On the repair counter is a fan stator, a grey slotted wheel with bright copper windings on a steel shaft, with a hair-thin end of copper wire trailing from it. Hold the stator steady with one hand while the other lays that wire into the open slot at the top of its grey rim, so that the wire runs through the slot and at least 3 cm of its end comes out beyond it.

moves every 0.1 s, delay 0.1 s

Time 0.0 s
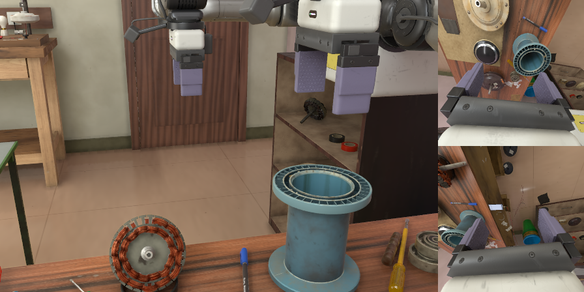C520 R484544455500600500477500597094e472510535 L532529372500600500477500597094e605510347

hold
R500497500 L500497500
R500490500e500491500 L500490500e500490500
R500482500e500482500 L500482500e500482500
R499477500e500478500 L500477500e500477500
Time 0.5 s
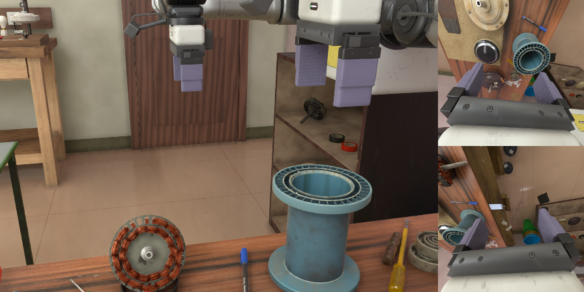C520 R484541455500600500477500597094e472509535 L532526372500600500477500597094e605508347

R500476500e500478500 L500476500e500475500
R500478500e500478500 L500478500e500477500
R500484500e500481500 L500484500e499484500
R500493500e500489500 L500492500
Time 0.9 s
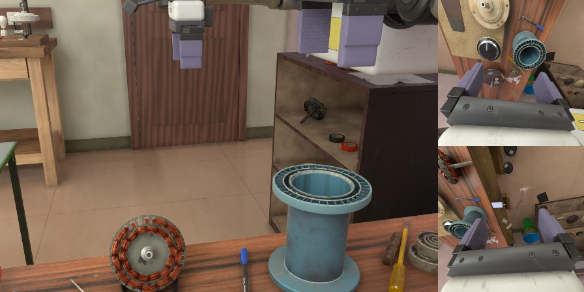C520 R484530455500600500477500597094e472497535 L532515372500600500477500597094e605496347

hold
hold
hold
hold
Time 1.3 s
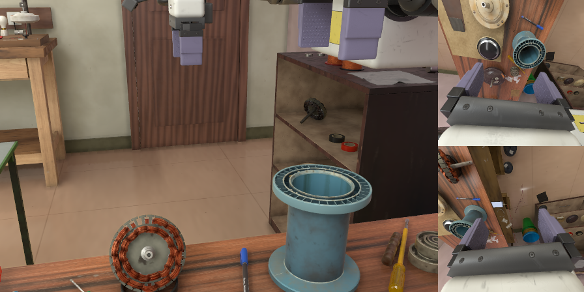C520 R484530455500600500477500597094e472496535 L532515372500600500477500597094e605496347

hold
B500506500
B500514500
B500518500
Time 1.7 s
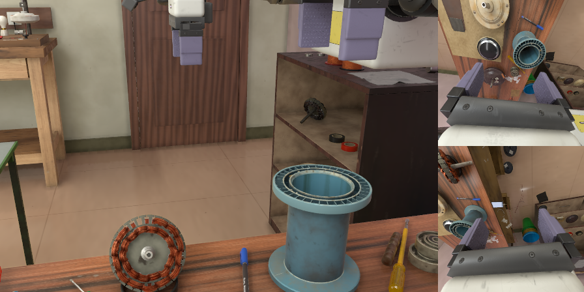C520 R484530455500600500477500597094e473496535 L532515371500600500477500597094e605496346

B500512500
hold
hold
hold
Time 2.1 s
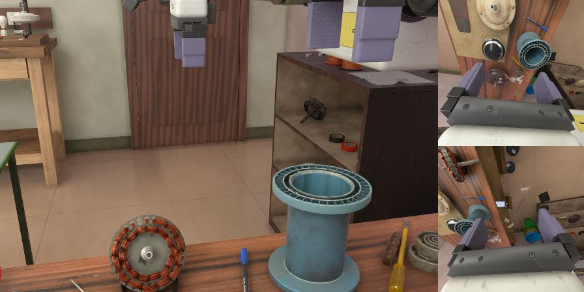C520 R486530449500600500477500597094e474496529 L533515366500600500477500597094e606496341

hold
hold
hold
hold
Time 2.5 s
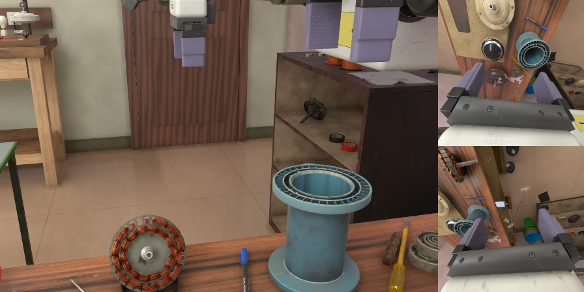C520 R486530450500600500477500597094e474496530 L533515367500600500477500597094e606496341

hold
hold
hold
hold
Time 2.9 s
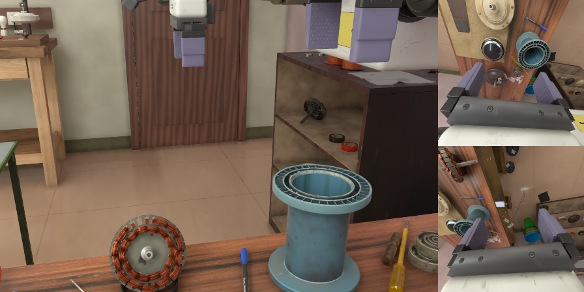C520 R486530450500600500477500597094e474496530 L533515367500600500477500597094e606496341

hold
Le499505499
R500501499499499500460 L500502499500499500460
R498505498498497501460 L498508497500497500460
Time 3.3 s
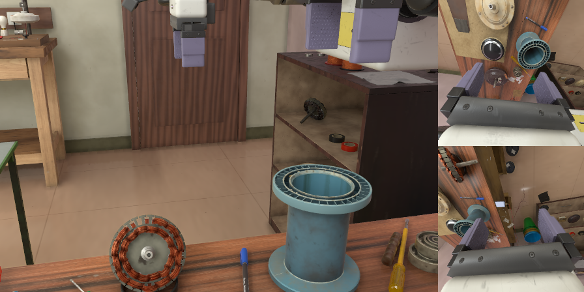C520 R486530450500600500477500597094e474496530 L533515367500600500477500597094e606497341

R497510495497494503460 L497518493500494500460
R495516491494490504500 L494529489500490500500
R494521488492487505500 L490536488500486500500e497529503
R492524487491486506460 L484537491500484500460e496510501
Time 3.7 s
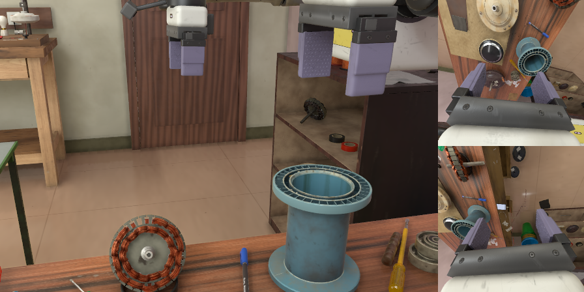C520 R484536447496600493466505594083e474499530 L531525363500600500466500594082e605506342

R493522487491486505460 L480532496500485500460e492502499
R494517489493489504466 L479522502499488500460e480518501
R495514492494492504500 L478514507499490501463e471534505
R496513493495492504500 L477512509500491501500
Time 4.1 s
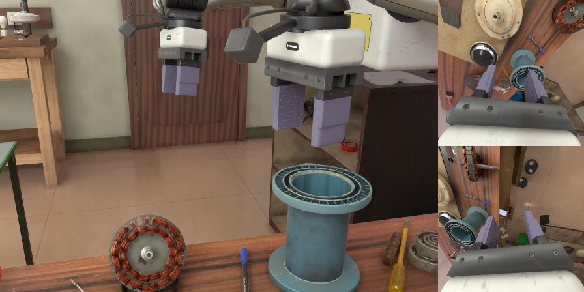C520 R481544441491598480448513585047e474505531 L523537362500600500447500585052e600513342

R496515492494490504500 L473514511500489500500
R494519488492488504500 L465518514500486500500
R492523487491486505500 L458520517500484500500
R493524487491485506500 L457521519500484500500
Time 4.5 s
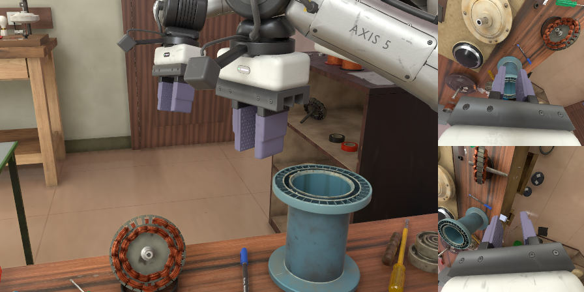C520 R478553436490594467432518571035e475513533 L507545369500600500430500571022e579531348

R494523487490485506500 L457522518500484500500e458521519
R494523486490486506500 L457522518500483501500e460517520
R493524486490486506500 L457521517500483501500
R493524486491485506500 L458521517500484500500
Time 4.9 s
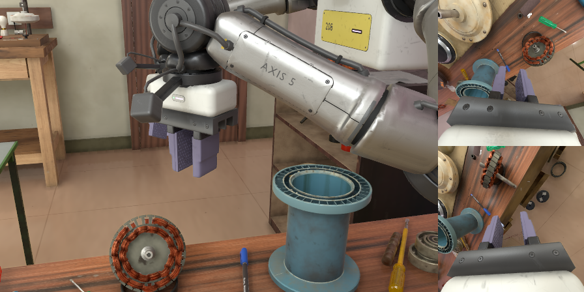C520 R475564430491587451417520551035e476521534 L487555377500600500414500551022e560540357

R494523487491485506500 L458521517500484500500
R494523487490485506500 L458521517500483501500
R494523487490485506500e505514498 L458522517500483501500
R494523487490485506500 L458523518500483501500e467501525
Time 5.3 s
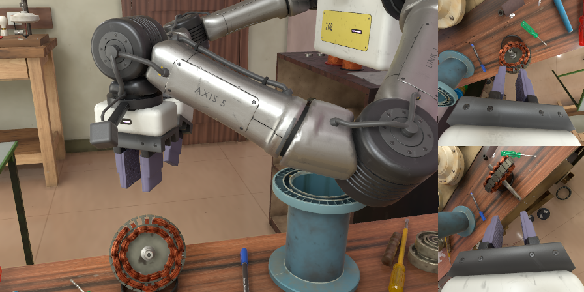C520 R473573425495579439407518531035e478527534 L471563383501600500405500531022e548543366

R494523487491485506500 L459524517500483501500e470492519
R494523486491485506500 L461527514499483501500e472494521
R495523486490485506500 L465532512500483501500e474501527
R495524488490485506500 L469537512500483500500e477505530
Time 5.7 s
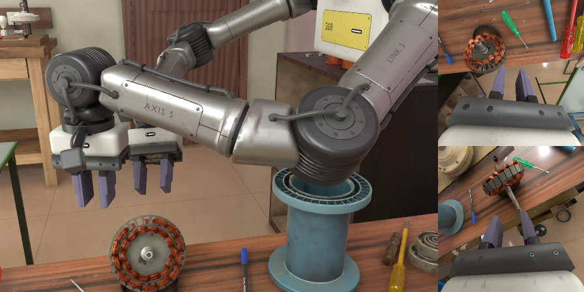C520 R470583419504570428401512506035e481534531 L453574391500600500400500506022e534542376

R495523488491485506500 L473540511500484500500e480505530
R495522488492486506500 L476539509500485501500e481503529
R496517489493488505500 L481532507500487501500
R498513493495492504500 L487523504500491501500
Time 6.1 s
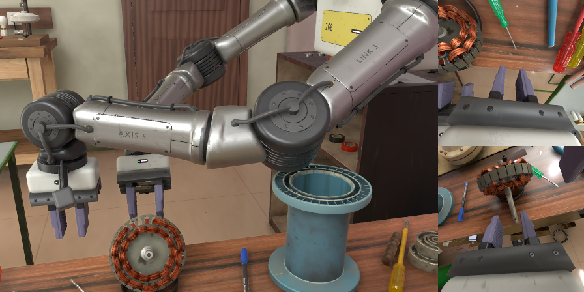C520 R468593413515560422401504484035e488544525 L441590396501600500402501482022e524543390

R499507497497495503500 L493514502500495501500
R499503499 L498506500
hold
hold
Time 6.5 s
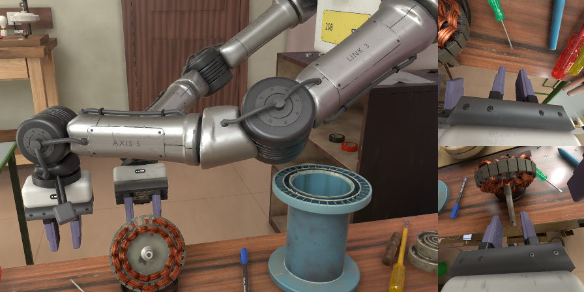C520 R468596412519558421403500477035e493548520 L439595397500600499403500476022e520543396

hold
R501502497 L500507500
R502505493 L500514500
R503509488 L500521500
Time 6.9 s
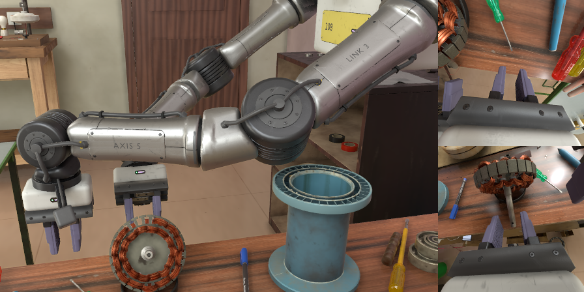C520 R468597411518558420403500477035e494548518 L439598397500600500403500476022e520544396

R504511485 L500525500
R504512483 L500523500
R503512483 L500518500
R503509487 L500511500
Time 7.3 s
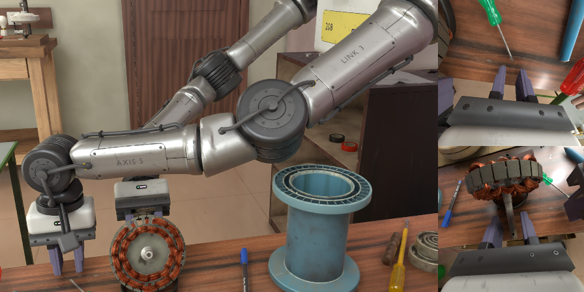C520 R470602404519558420403500477035e500549507 L439607397500600500403500476022e519544401

R502506491 L500506499
R500504496
hold
R500500500 L500503500500499500500
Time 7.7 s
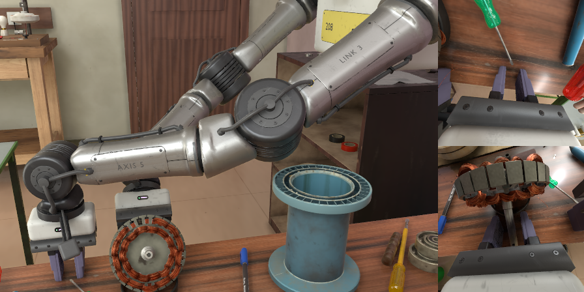C520 R470604401518558420403500477035e502548503 L439608396500600500403500476022e518544401

R500500500500500500465 L500503500500499500478
hold
hold
hold
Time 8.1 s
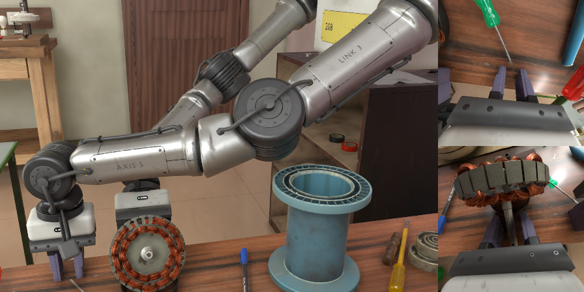C520 R470604401518558420403500477035e502548503 L438608396500600500403500475022e518544402

hold
hold
hold
hold
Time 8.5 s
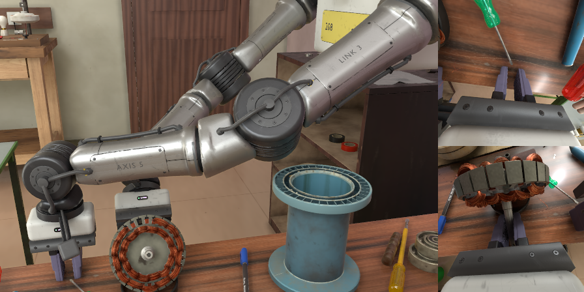C520 R470604401518558420403500477013e502548503 L439608396500600500403500475012e518544402

hold
hold
hold
hold
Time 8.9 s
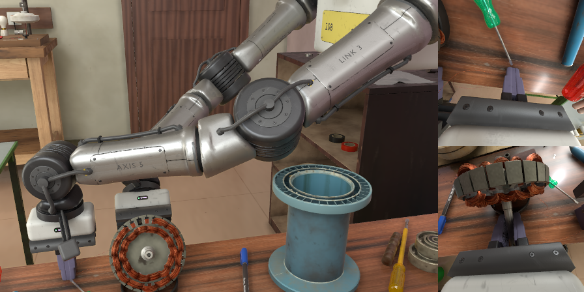C520 R470604401518558420403500477013e502548503 L439608396500600500403500475000e518544402

hold
L501498501
L501491501
L499477501
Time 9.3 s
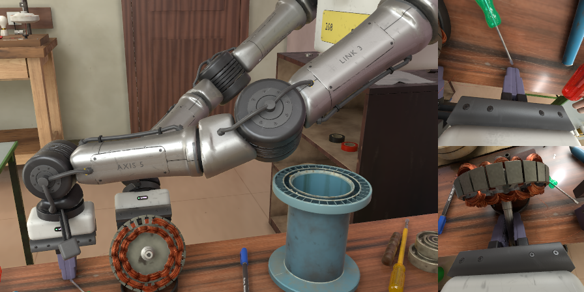C520 R470604401518558420403500477013e502548503 L439607397500600500403500475000e518544401

L498466501
L498458502
L500454503e501489485
L503452504
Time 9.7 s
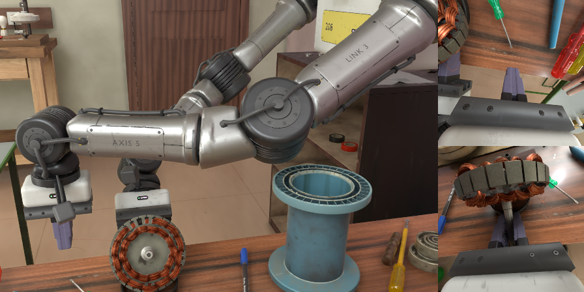C520 R470604401518558420403500478013e502548503 L438592397500600500403500475000e520543397

L508454504
L514458506
L521461507
L529467509e515500477
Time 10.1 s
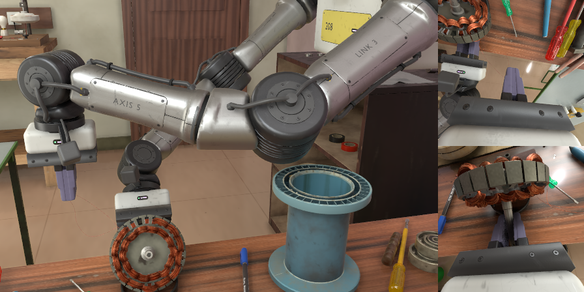C520 R470604401518558420403500477013e503548503 L443572400500600500403499475000e522540390

L535472509e519494469
L540480508e522489465
L542488510e525487464
R500500500 L500500500500500500500
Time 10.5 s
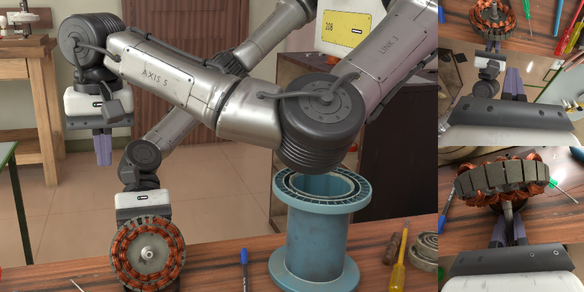C520 R470604401518558420403500478013e502548503 L455561403499600499403498476000e530538378

hold
hold
hold
hold
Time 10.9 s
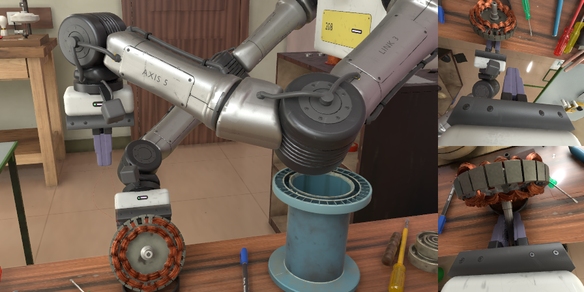C520 R470604401518558420403500478013e502548503 L456561403499600499403499475000e530538378

hold
L500500500e500495497
Le500488491
Le500483488
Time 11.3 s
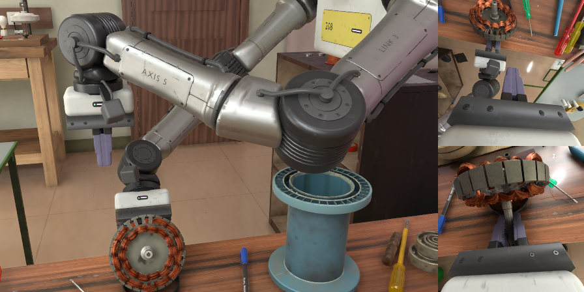C520 R470604401518558420402500478013e502548503 L455561403499600499403499476000e530536376

Le500481488
Le500481489
hold
hold
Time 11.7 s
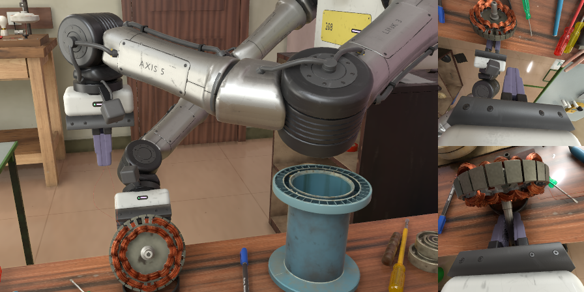C520 R470604401518558420403500478013e502548503 L455561403499600499403499475000e530530372

hold
L508499502
L516498504501500499500
L524497506
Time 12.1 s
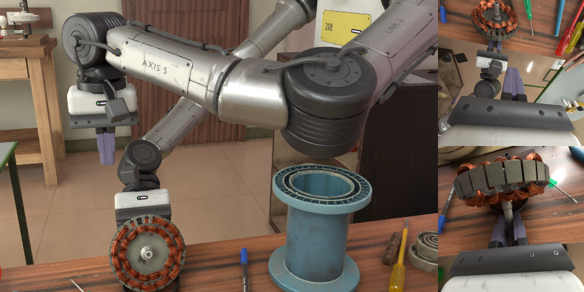C520 R470604401518558420403500478013e502548503 L459561404500600500403500475000e532530370

L528497506
L531499506e518502486
L530499506
L525500505
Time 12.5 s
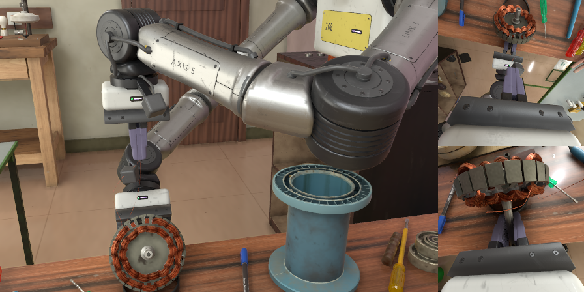C520 R470604401518558420403500478013e502548503 L472560407500600500403500475000e540531365

L519500504
L510500502
hold
L500500500
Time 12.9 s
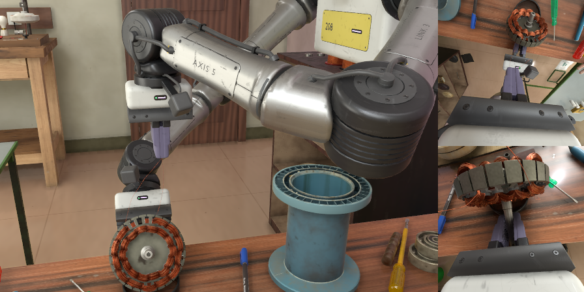C520 R470604401518558420402500478013e502548503 L477560408500600500403500475000e543532363

hold
L502500500
L509503499
L517507498
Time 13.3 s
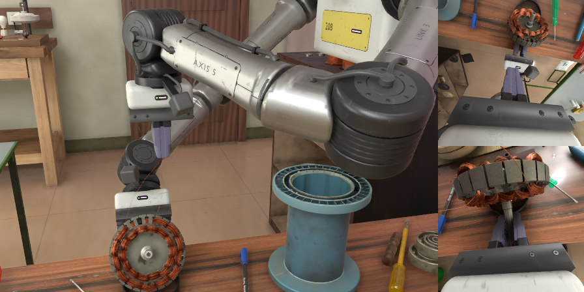C520 R470604401518558420403500478013e502548503 L478560408500600500403500475000e544532362

L523511496
L524513495500501499500
L520512491500504499500
L514509487500507500500
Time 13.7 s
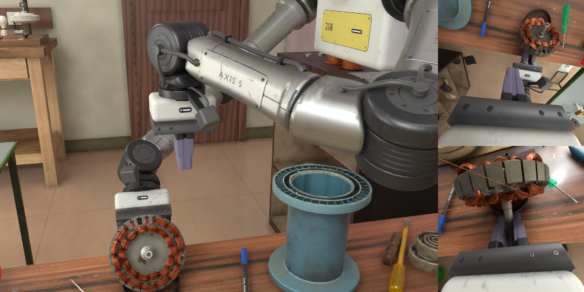C520 R470604401518558420402500478013e502548503 L487565406500600500403500477000e550534359

L509505482500511500500
L505501479500514500500
L500499479500515500500
L497498480500514500500
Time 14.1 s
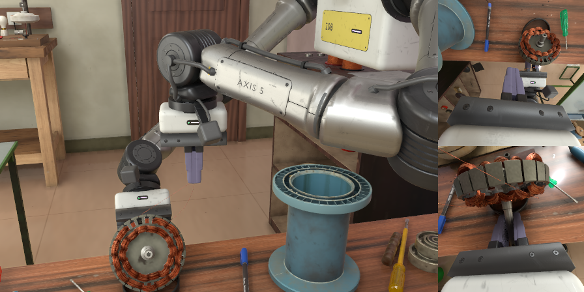C520 R470604401518558420403500478013e502548503 L490567398500600500400500495000e558532354

L495497482500513500500
L493496483500513500500
L491496483500514500500
L490497483500514500500
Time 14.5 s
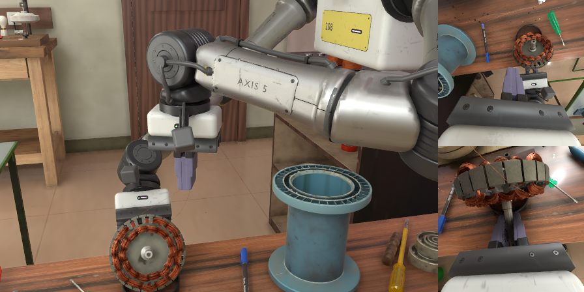C520 R470604401518558420403500478013e502548503 L488565391500600500401500515000e560529352

L488498482499515500500
L486499482499517500500
L484501482500518500500
L483504483500517500500
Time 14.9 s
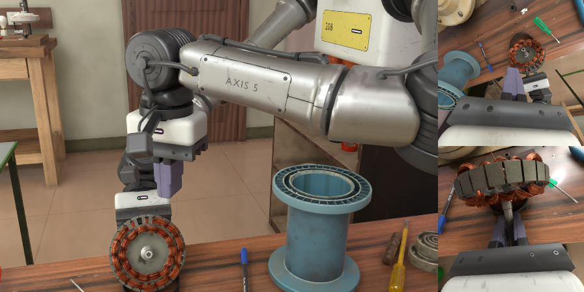C520 R470604401518558420403500478013e502548503 L482565383500600500408500539000e558527352

L484507484500515500500
L487509486500512500500
L493512488500508500500e498499501
L498516489e502500499
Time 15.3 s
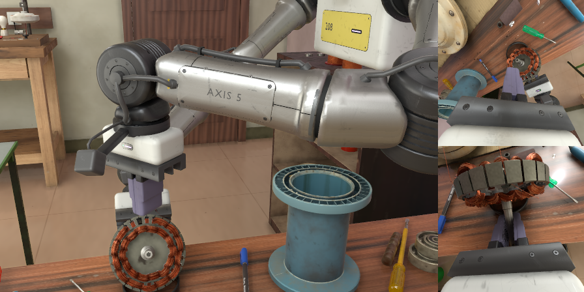C520 R470604401518558420403500478013e502548503 L475569376501600501419500558000e554527354

L502519489499501500500
L503521491
L503524492
L504527494500500501500
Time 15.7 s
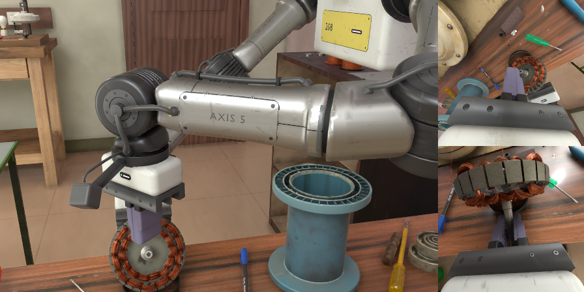C520 R470604401518558420403500478013e502549503 L476579371501600500419501559000e556529354

L504524497
L504518499
L502510500
hold
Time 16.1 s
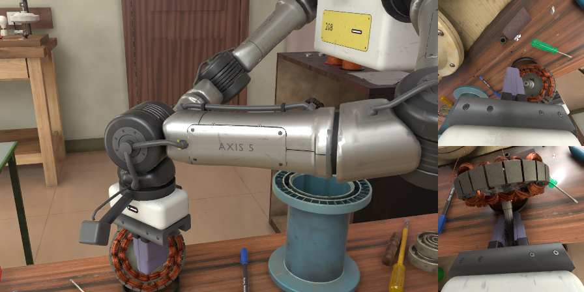C520 R470604401518558420403500478013e502549503 L478586371500600500419500559000e557532354

hold
hold
hold
hold
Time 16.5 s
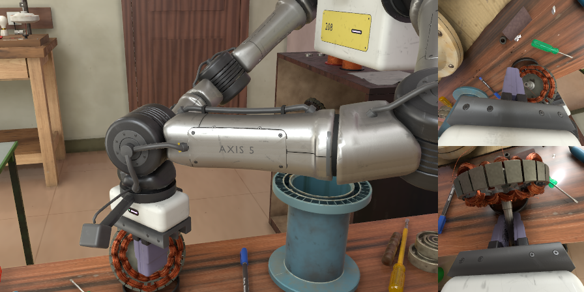C520 R470604401518558420403500478013e502549503 L478587371500600500419500559000e558532355

hold
hold
hold
hold
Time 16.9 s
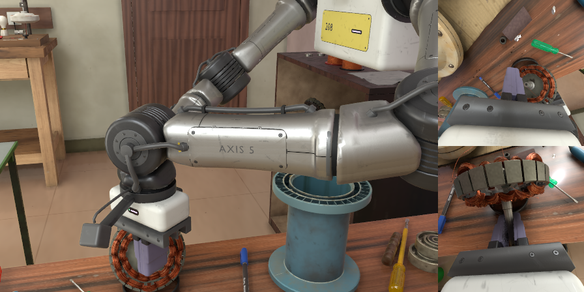C520 R470604401518558420403500478013e502549503 L478587371500600500419500559000e558532355

hold
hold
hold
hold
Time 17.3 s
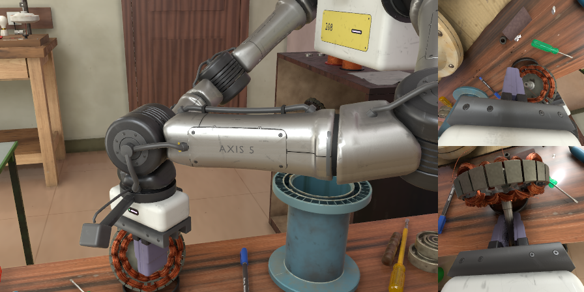C520 R470604401518558420403500478013e502549503 L478587371500600500419500559000e558532355

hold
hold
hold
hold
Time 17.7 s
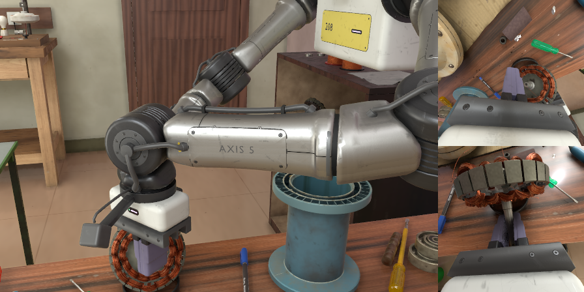C520 R470604401518558420403500478013e502549503 L478587371500600500419500559000e558532355

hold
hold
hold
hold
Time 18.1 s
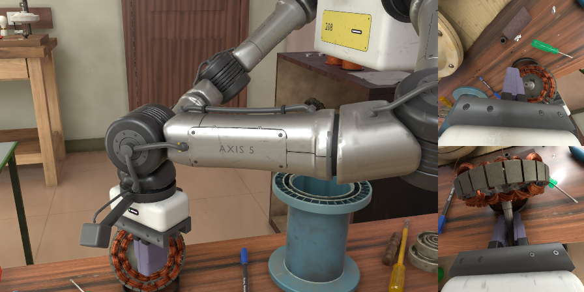C520 R470604401518558420403500478013e502549503 L478587371500600500419500559000e558532355

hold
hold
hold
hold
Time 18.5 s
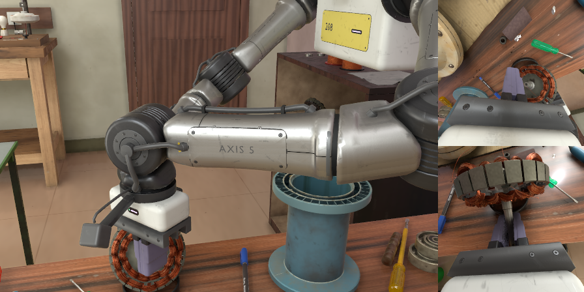C520 R470604401518558420403500478013e502549503 L478587371500600500419500559000e558532355

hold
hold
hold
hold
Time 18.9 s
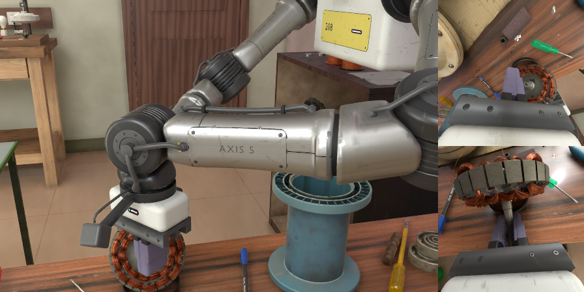C520 R470604401518558420403500478013e502549503 L478587371500600500419500559000e558532355

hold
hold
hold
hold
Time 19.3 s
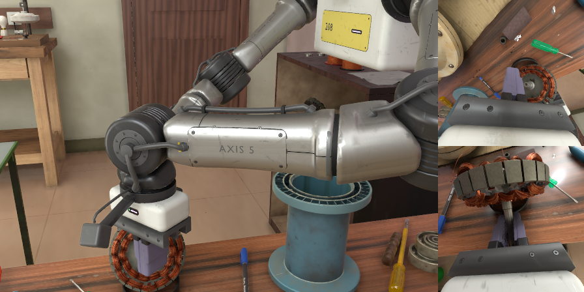C520 R470604401518558420403500478013e502549503 L478587371500600500419500559000e558532355

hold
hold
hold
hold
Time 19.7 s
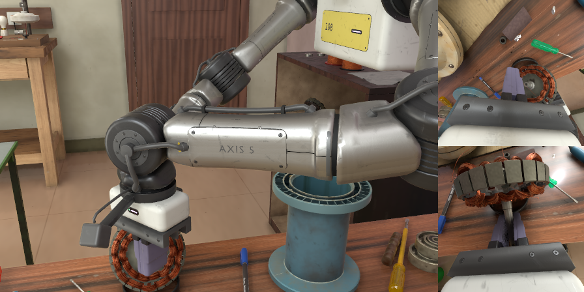C520 R470604401518558420403500478013e502549503 L478587371500600500419500559000e558532355

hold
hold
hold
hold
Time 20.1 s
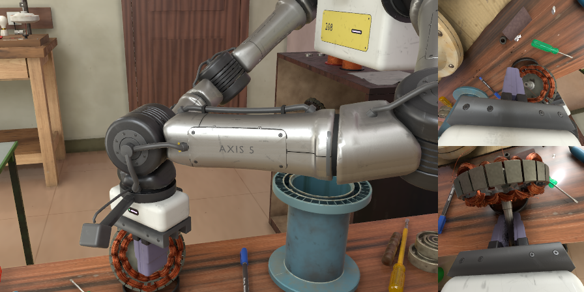C520 R470604401518558420403500478013e502549503 L478587371500600500419500559000e558532355

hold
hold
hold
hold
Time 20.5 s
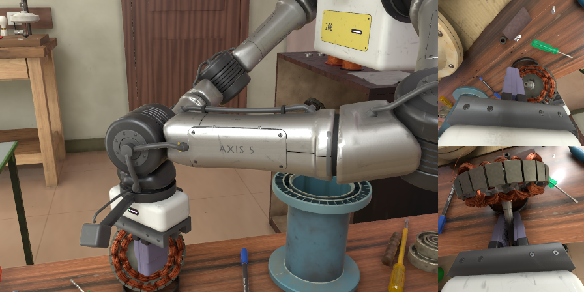C520 R470604401518558420403500478013e502549503 L478587371500600500419500559000e558532355

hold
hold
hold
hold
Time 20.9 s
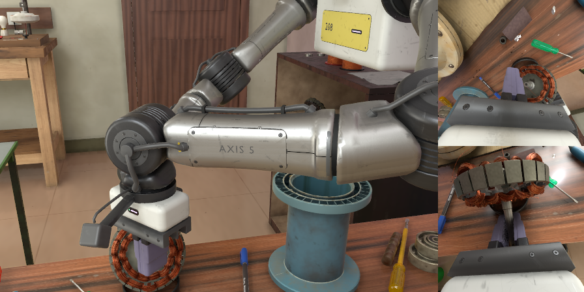C520 R470604401518558420403500478013e502549503 L478587371500600500419500559000e558532355

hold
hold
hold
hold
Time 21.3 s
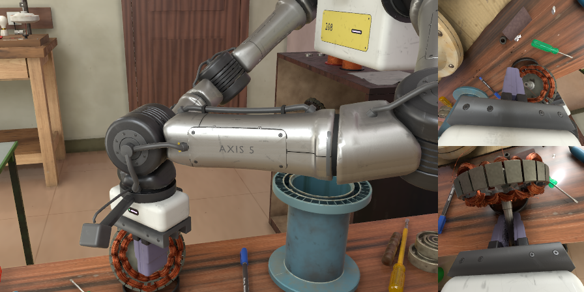C520 R470604401518558420403500478013e502549503 L478587371500600500419500559000e558532355

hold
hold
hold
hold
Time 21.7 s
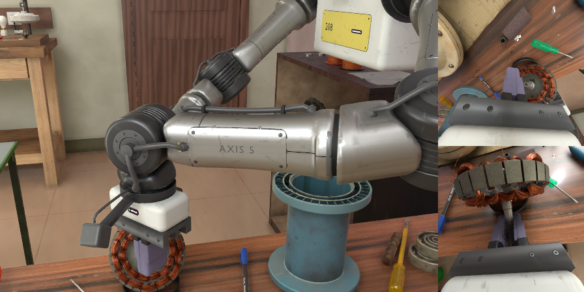C520 R470604401518558420403500478013e502549503 L478587371500600500419500559000e558532355

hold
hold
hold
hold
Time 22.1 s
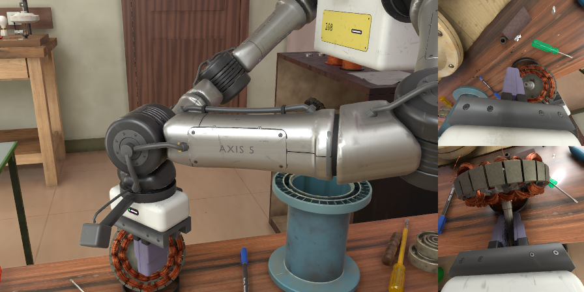C520 R470604401518558420403500478013e502549503 L478587371500600500419500559000e558532355

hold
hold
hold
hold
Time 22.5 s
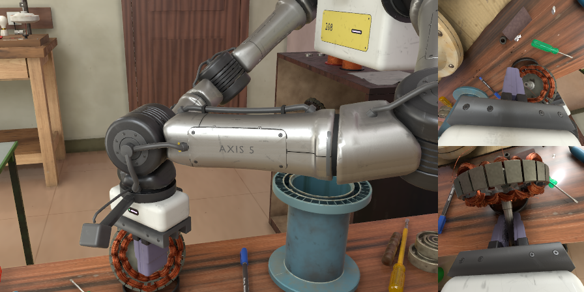C520 R470604401518558420403500478013e502549503 L478587371500600500419500559000e558532355

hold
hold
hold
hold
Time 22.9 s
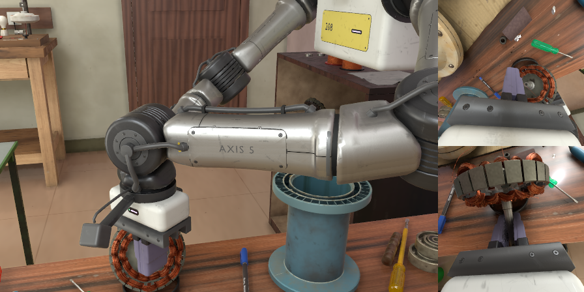C520 R470604401518558420403500478013e502549503 L478587371500600500419500559000e558532355

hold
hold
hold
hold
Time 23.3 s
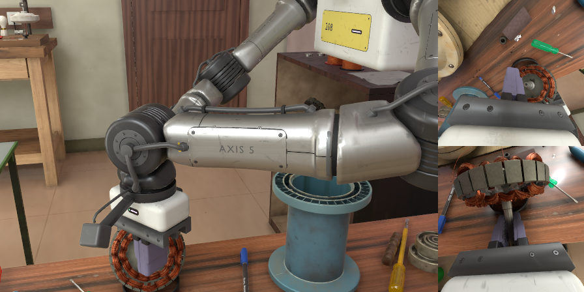C520 R470604401518558420403500478013e502549503 L478587371500600500419500559000e558532355

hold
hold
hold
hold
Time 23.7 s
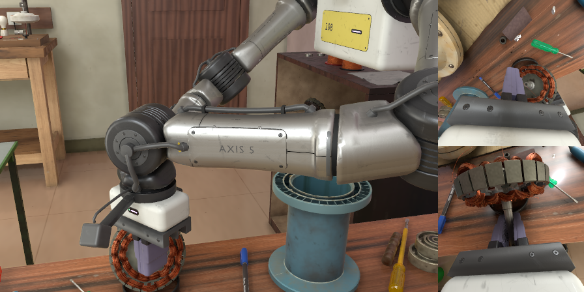C520 R470604401518558420403500478013e502549503 L478587371500600500419500559000e558532355

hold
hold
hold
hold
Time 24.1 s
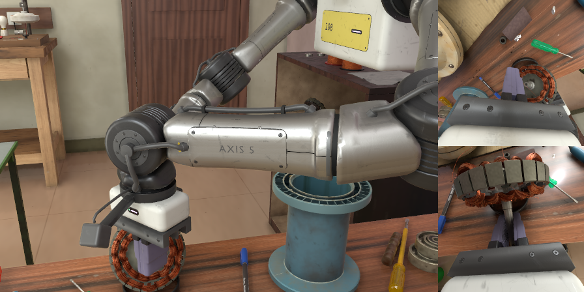C520 R470604401518558420403500478013e502549503 L478587371500600500419500559000e558532355

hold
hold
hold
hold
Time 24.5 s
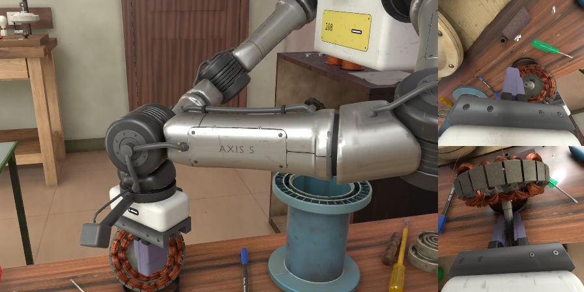C520 R470604401518558420403500478013e502549503 L478587371500600500419500559000e558532355

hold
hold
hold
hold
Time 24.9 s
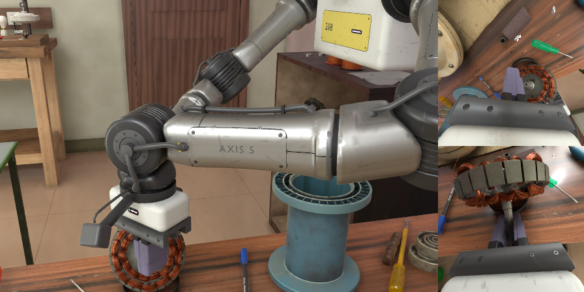C520 R470604401518558420403500478013e502549503 L478587371500600500419500559000e558532355

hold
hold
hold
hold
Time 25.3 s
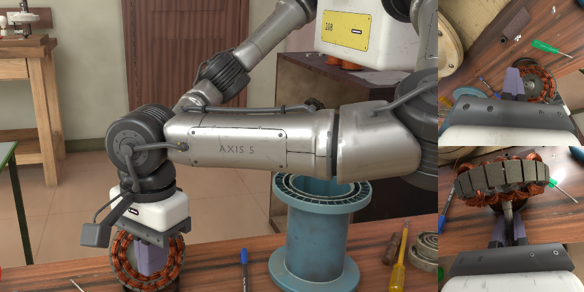C520 R470604401518558420403500478013e502549503 L478587371500600500419500559000e558532355

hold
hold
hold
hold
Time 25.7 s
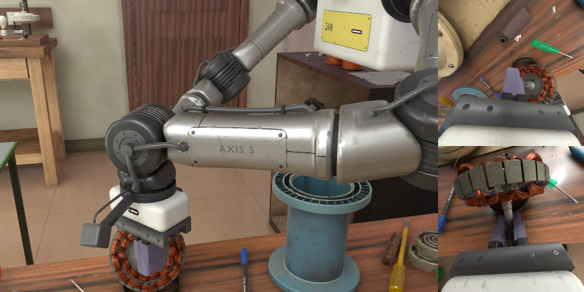C520 R470604401518558420403500478013e502549503 L478587371500600500419500559000e558532355

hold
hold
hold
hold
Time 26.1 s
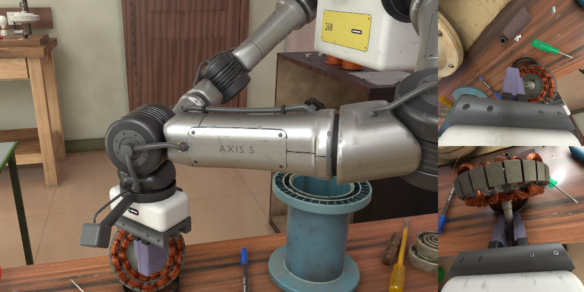C520 R470604401518558420403500478013e502549503 L478587371500600500419500559000e558532355

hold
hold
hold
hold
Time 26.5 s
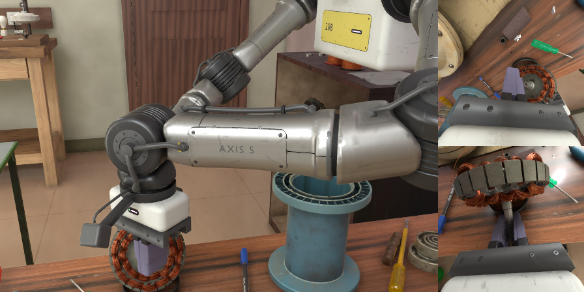C520 R470604401518558420403500478013e502549503 L478587371500600500419500559000e558532355

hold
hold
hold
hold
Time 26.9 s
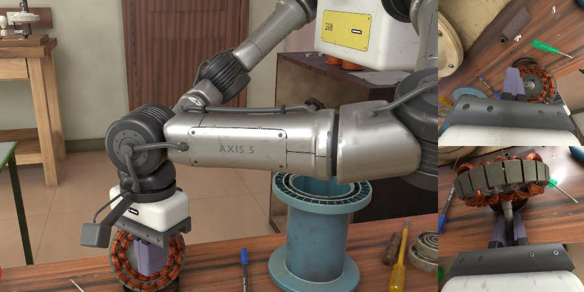C520 R470604401518558420403500478013e502549503 L478587371500600500419500559000e558532355

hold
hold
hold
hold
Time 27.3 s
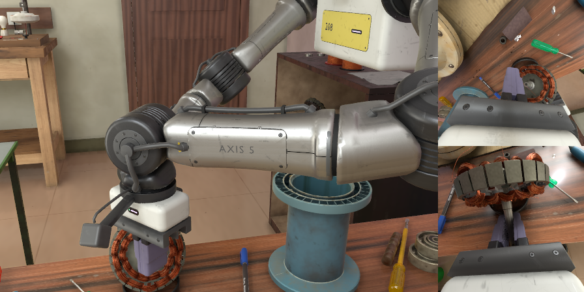C520 R470604401518558420403500478013e502549503 L478587371500600500419500559000e558532355

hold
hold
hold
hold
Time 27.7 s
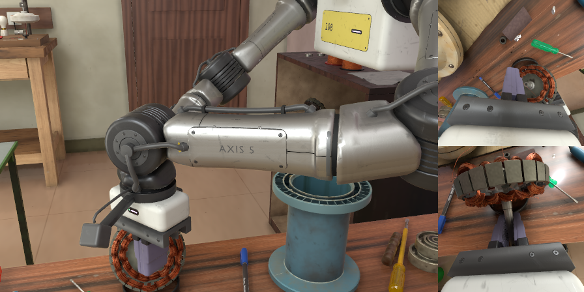C520 R470604401518558420403500478013e502549503 L478587371500600500419500559000e558532355

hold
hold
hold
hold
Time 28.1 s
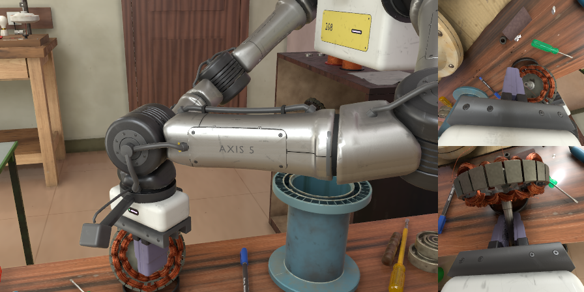C520 R470604401518558420403500478013e502549503 L478587371500600500419500559000e558532355

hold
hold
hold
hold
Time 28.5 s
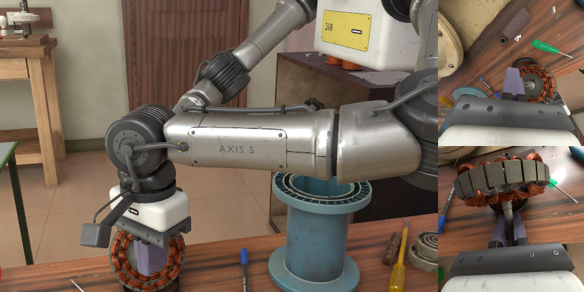C520 R470604401518558420403500478013e502549503 L478587371500600500419500559000e558532355

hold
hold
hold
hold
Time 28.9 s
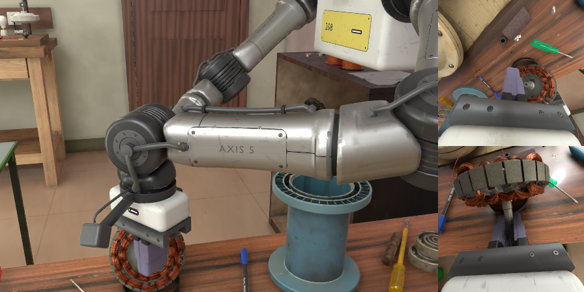C520 R470604401518558420403500478013e502549503 L478587371500600500419500559000e558532355

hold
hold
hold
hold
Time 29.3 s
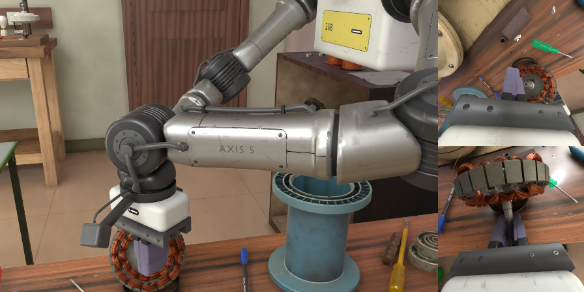C520 R470604401518558420403500478013e502549503 L478587371500600500419500559000e558532355

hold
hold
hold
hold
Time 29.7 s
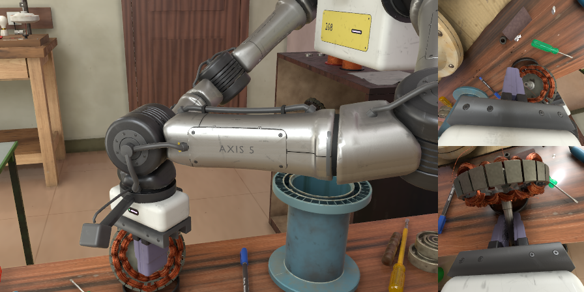C520 R470604401518558420403500478013e502549503 L478587371500600500419500559000e558532355

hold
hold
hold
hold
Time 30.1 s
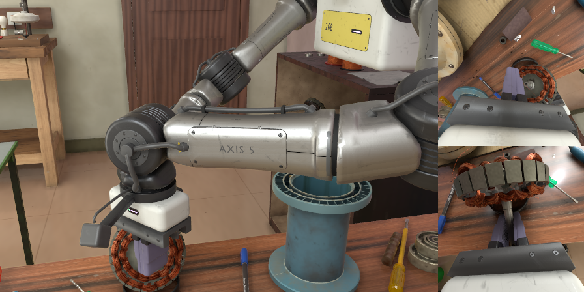C520 R470604401518558420403500478013e502549503 L478587371500600500419500559000e558532355

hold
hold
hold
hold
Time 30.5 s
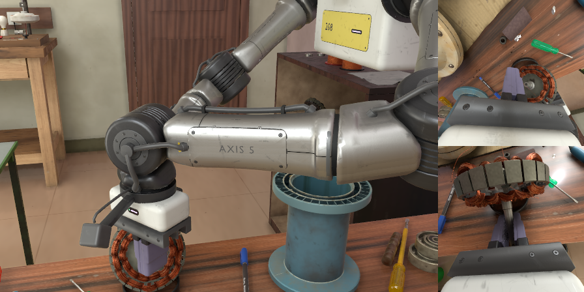C520 R470604401518558420403500478013e502549503 L478587371500600500419500559000e558532355

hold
L501500499500516500500
L501500498500534500500
L502500498500545500500
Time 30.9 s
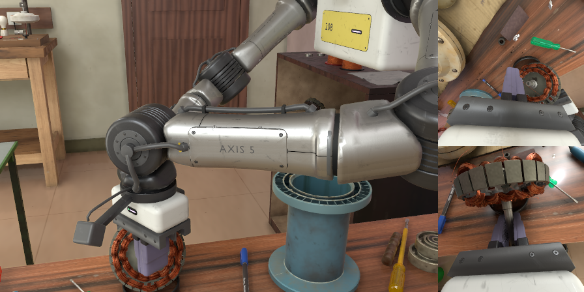C520 R470604401518558420403500478013e502549503 L478587370500600500431500572000e558532354

L502500497500552500500
L501500497500555500500e499491497
L500500496500555500500
L499499496500555500500
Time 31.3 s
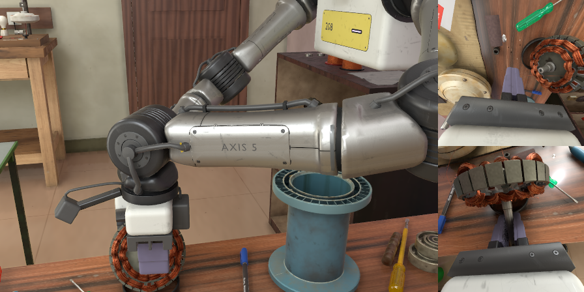C520 R470604401518558420403500478013e502548503 L478587369500600500502500600000e558529353

L499500497500555500500
L499500497499555500500
L498500497499554500500
L498500498500549500500
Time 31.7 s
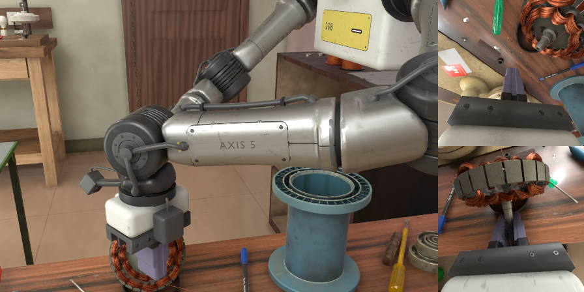C520 R470604401518558420403500478013e502548503 L478587368500600500575500566000e557527353

L498500498500539500500
L500500499500523500500
hold
hold
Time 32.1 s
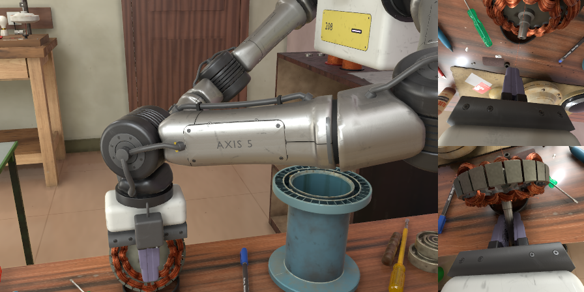C520 R470604401518558420403500477013e502548503 L477587368500600500597500524000e556526353

hold
L500500499
L500500499499500500524
hold
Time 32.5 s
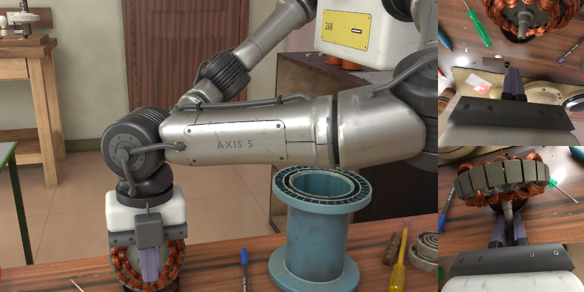C520 R470604401518558420403500478013e502548503 L477587368500600500597500524000e556526353

hold
hold
hold
hold
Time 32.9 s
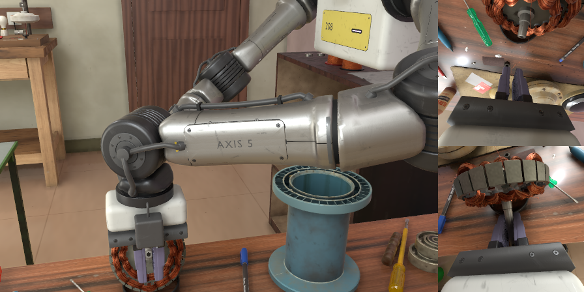C520 R470604401518557420403500478013e502548503 L477587368500600499597500524019e556526353

hold
hold
R500500500500500500540 L500498500e498496499
R500500500500500500540 L501493498
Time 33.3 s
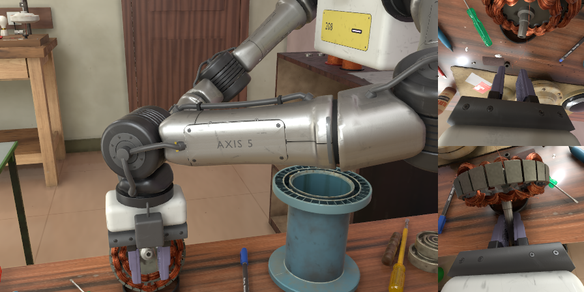C520 R470604401518557420403500478013e502548503 L477587368500600499597500524024e556526353

R500500500500500500540 L501486496500500500540
R500500500500500500540 L501479494500500500540
R500500500500500500540 L501473493500500500540
R500500500501500500540 L502469492501500500540
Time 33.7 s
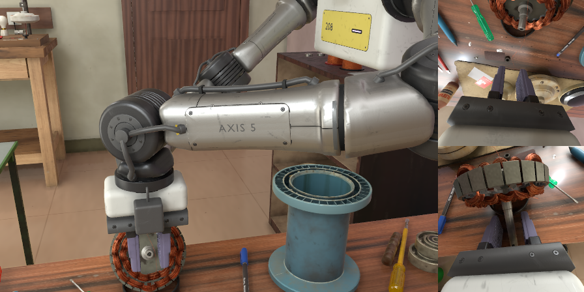C520 R470604401518557420403500478046e502549503 L478578365500600499597501524028e558521351

R499497504501500500540 L502469492500500500540
R497491512500500500539 L502471492500500499540
R494485522 L501476495500500500540
R492479531 L500484497500500500539
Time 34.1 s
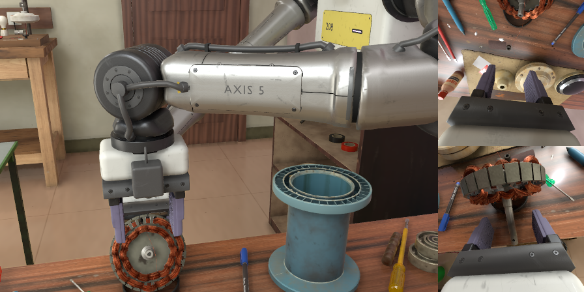C520 R469600406518558420402500478082e498549512 L479565362500600500597501524064e559517349

R493478531 L500491498
R495482525
R498489515
R500495506
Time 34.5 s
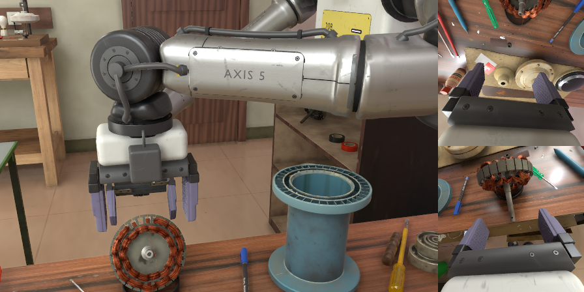C520 R467593417518558420402500478094e491548525 L478563362500600500597500524094e559516349

hold
hold
hold
hold
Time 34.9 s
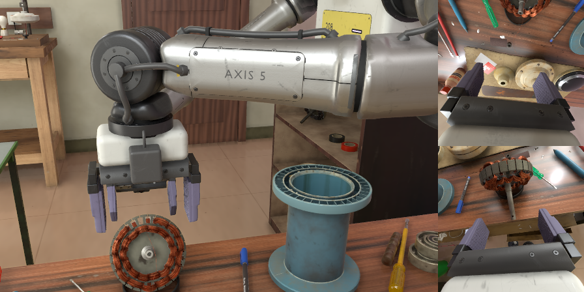C520 R467592417518558420403500478094e490548527 L479563362500600500597500524094e559516348

hold
hold
hold
hold
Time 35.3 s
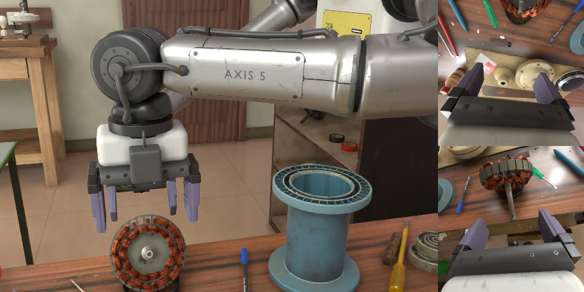C520 R467592417518558420403500478094e491548527 L479563362500600500597500524094e559516349

hold
hold
hold
hold
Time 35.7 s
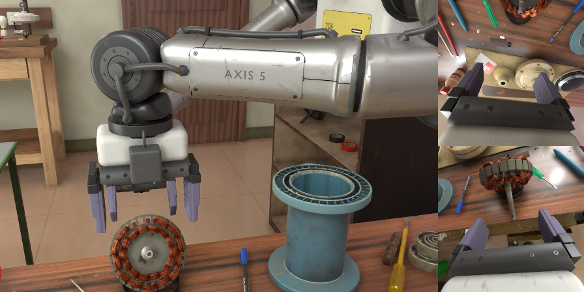C520 R467592417518558420403500478094e491548527 L479563362500600500597500524094e559516349

hold
hold
hold
hold
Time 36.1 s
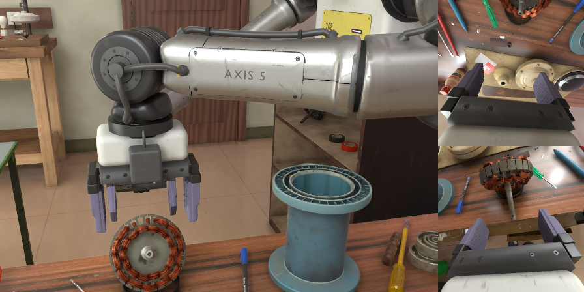C520 R467592417518558420403500478094e491548527 L479563362500600500597500524094e559516349

done
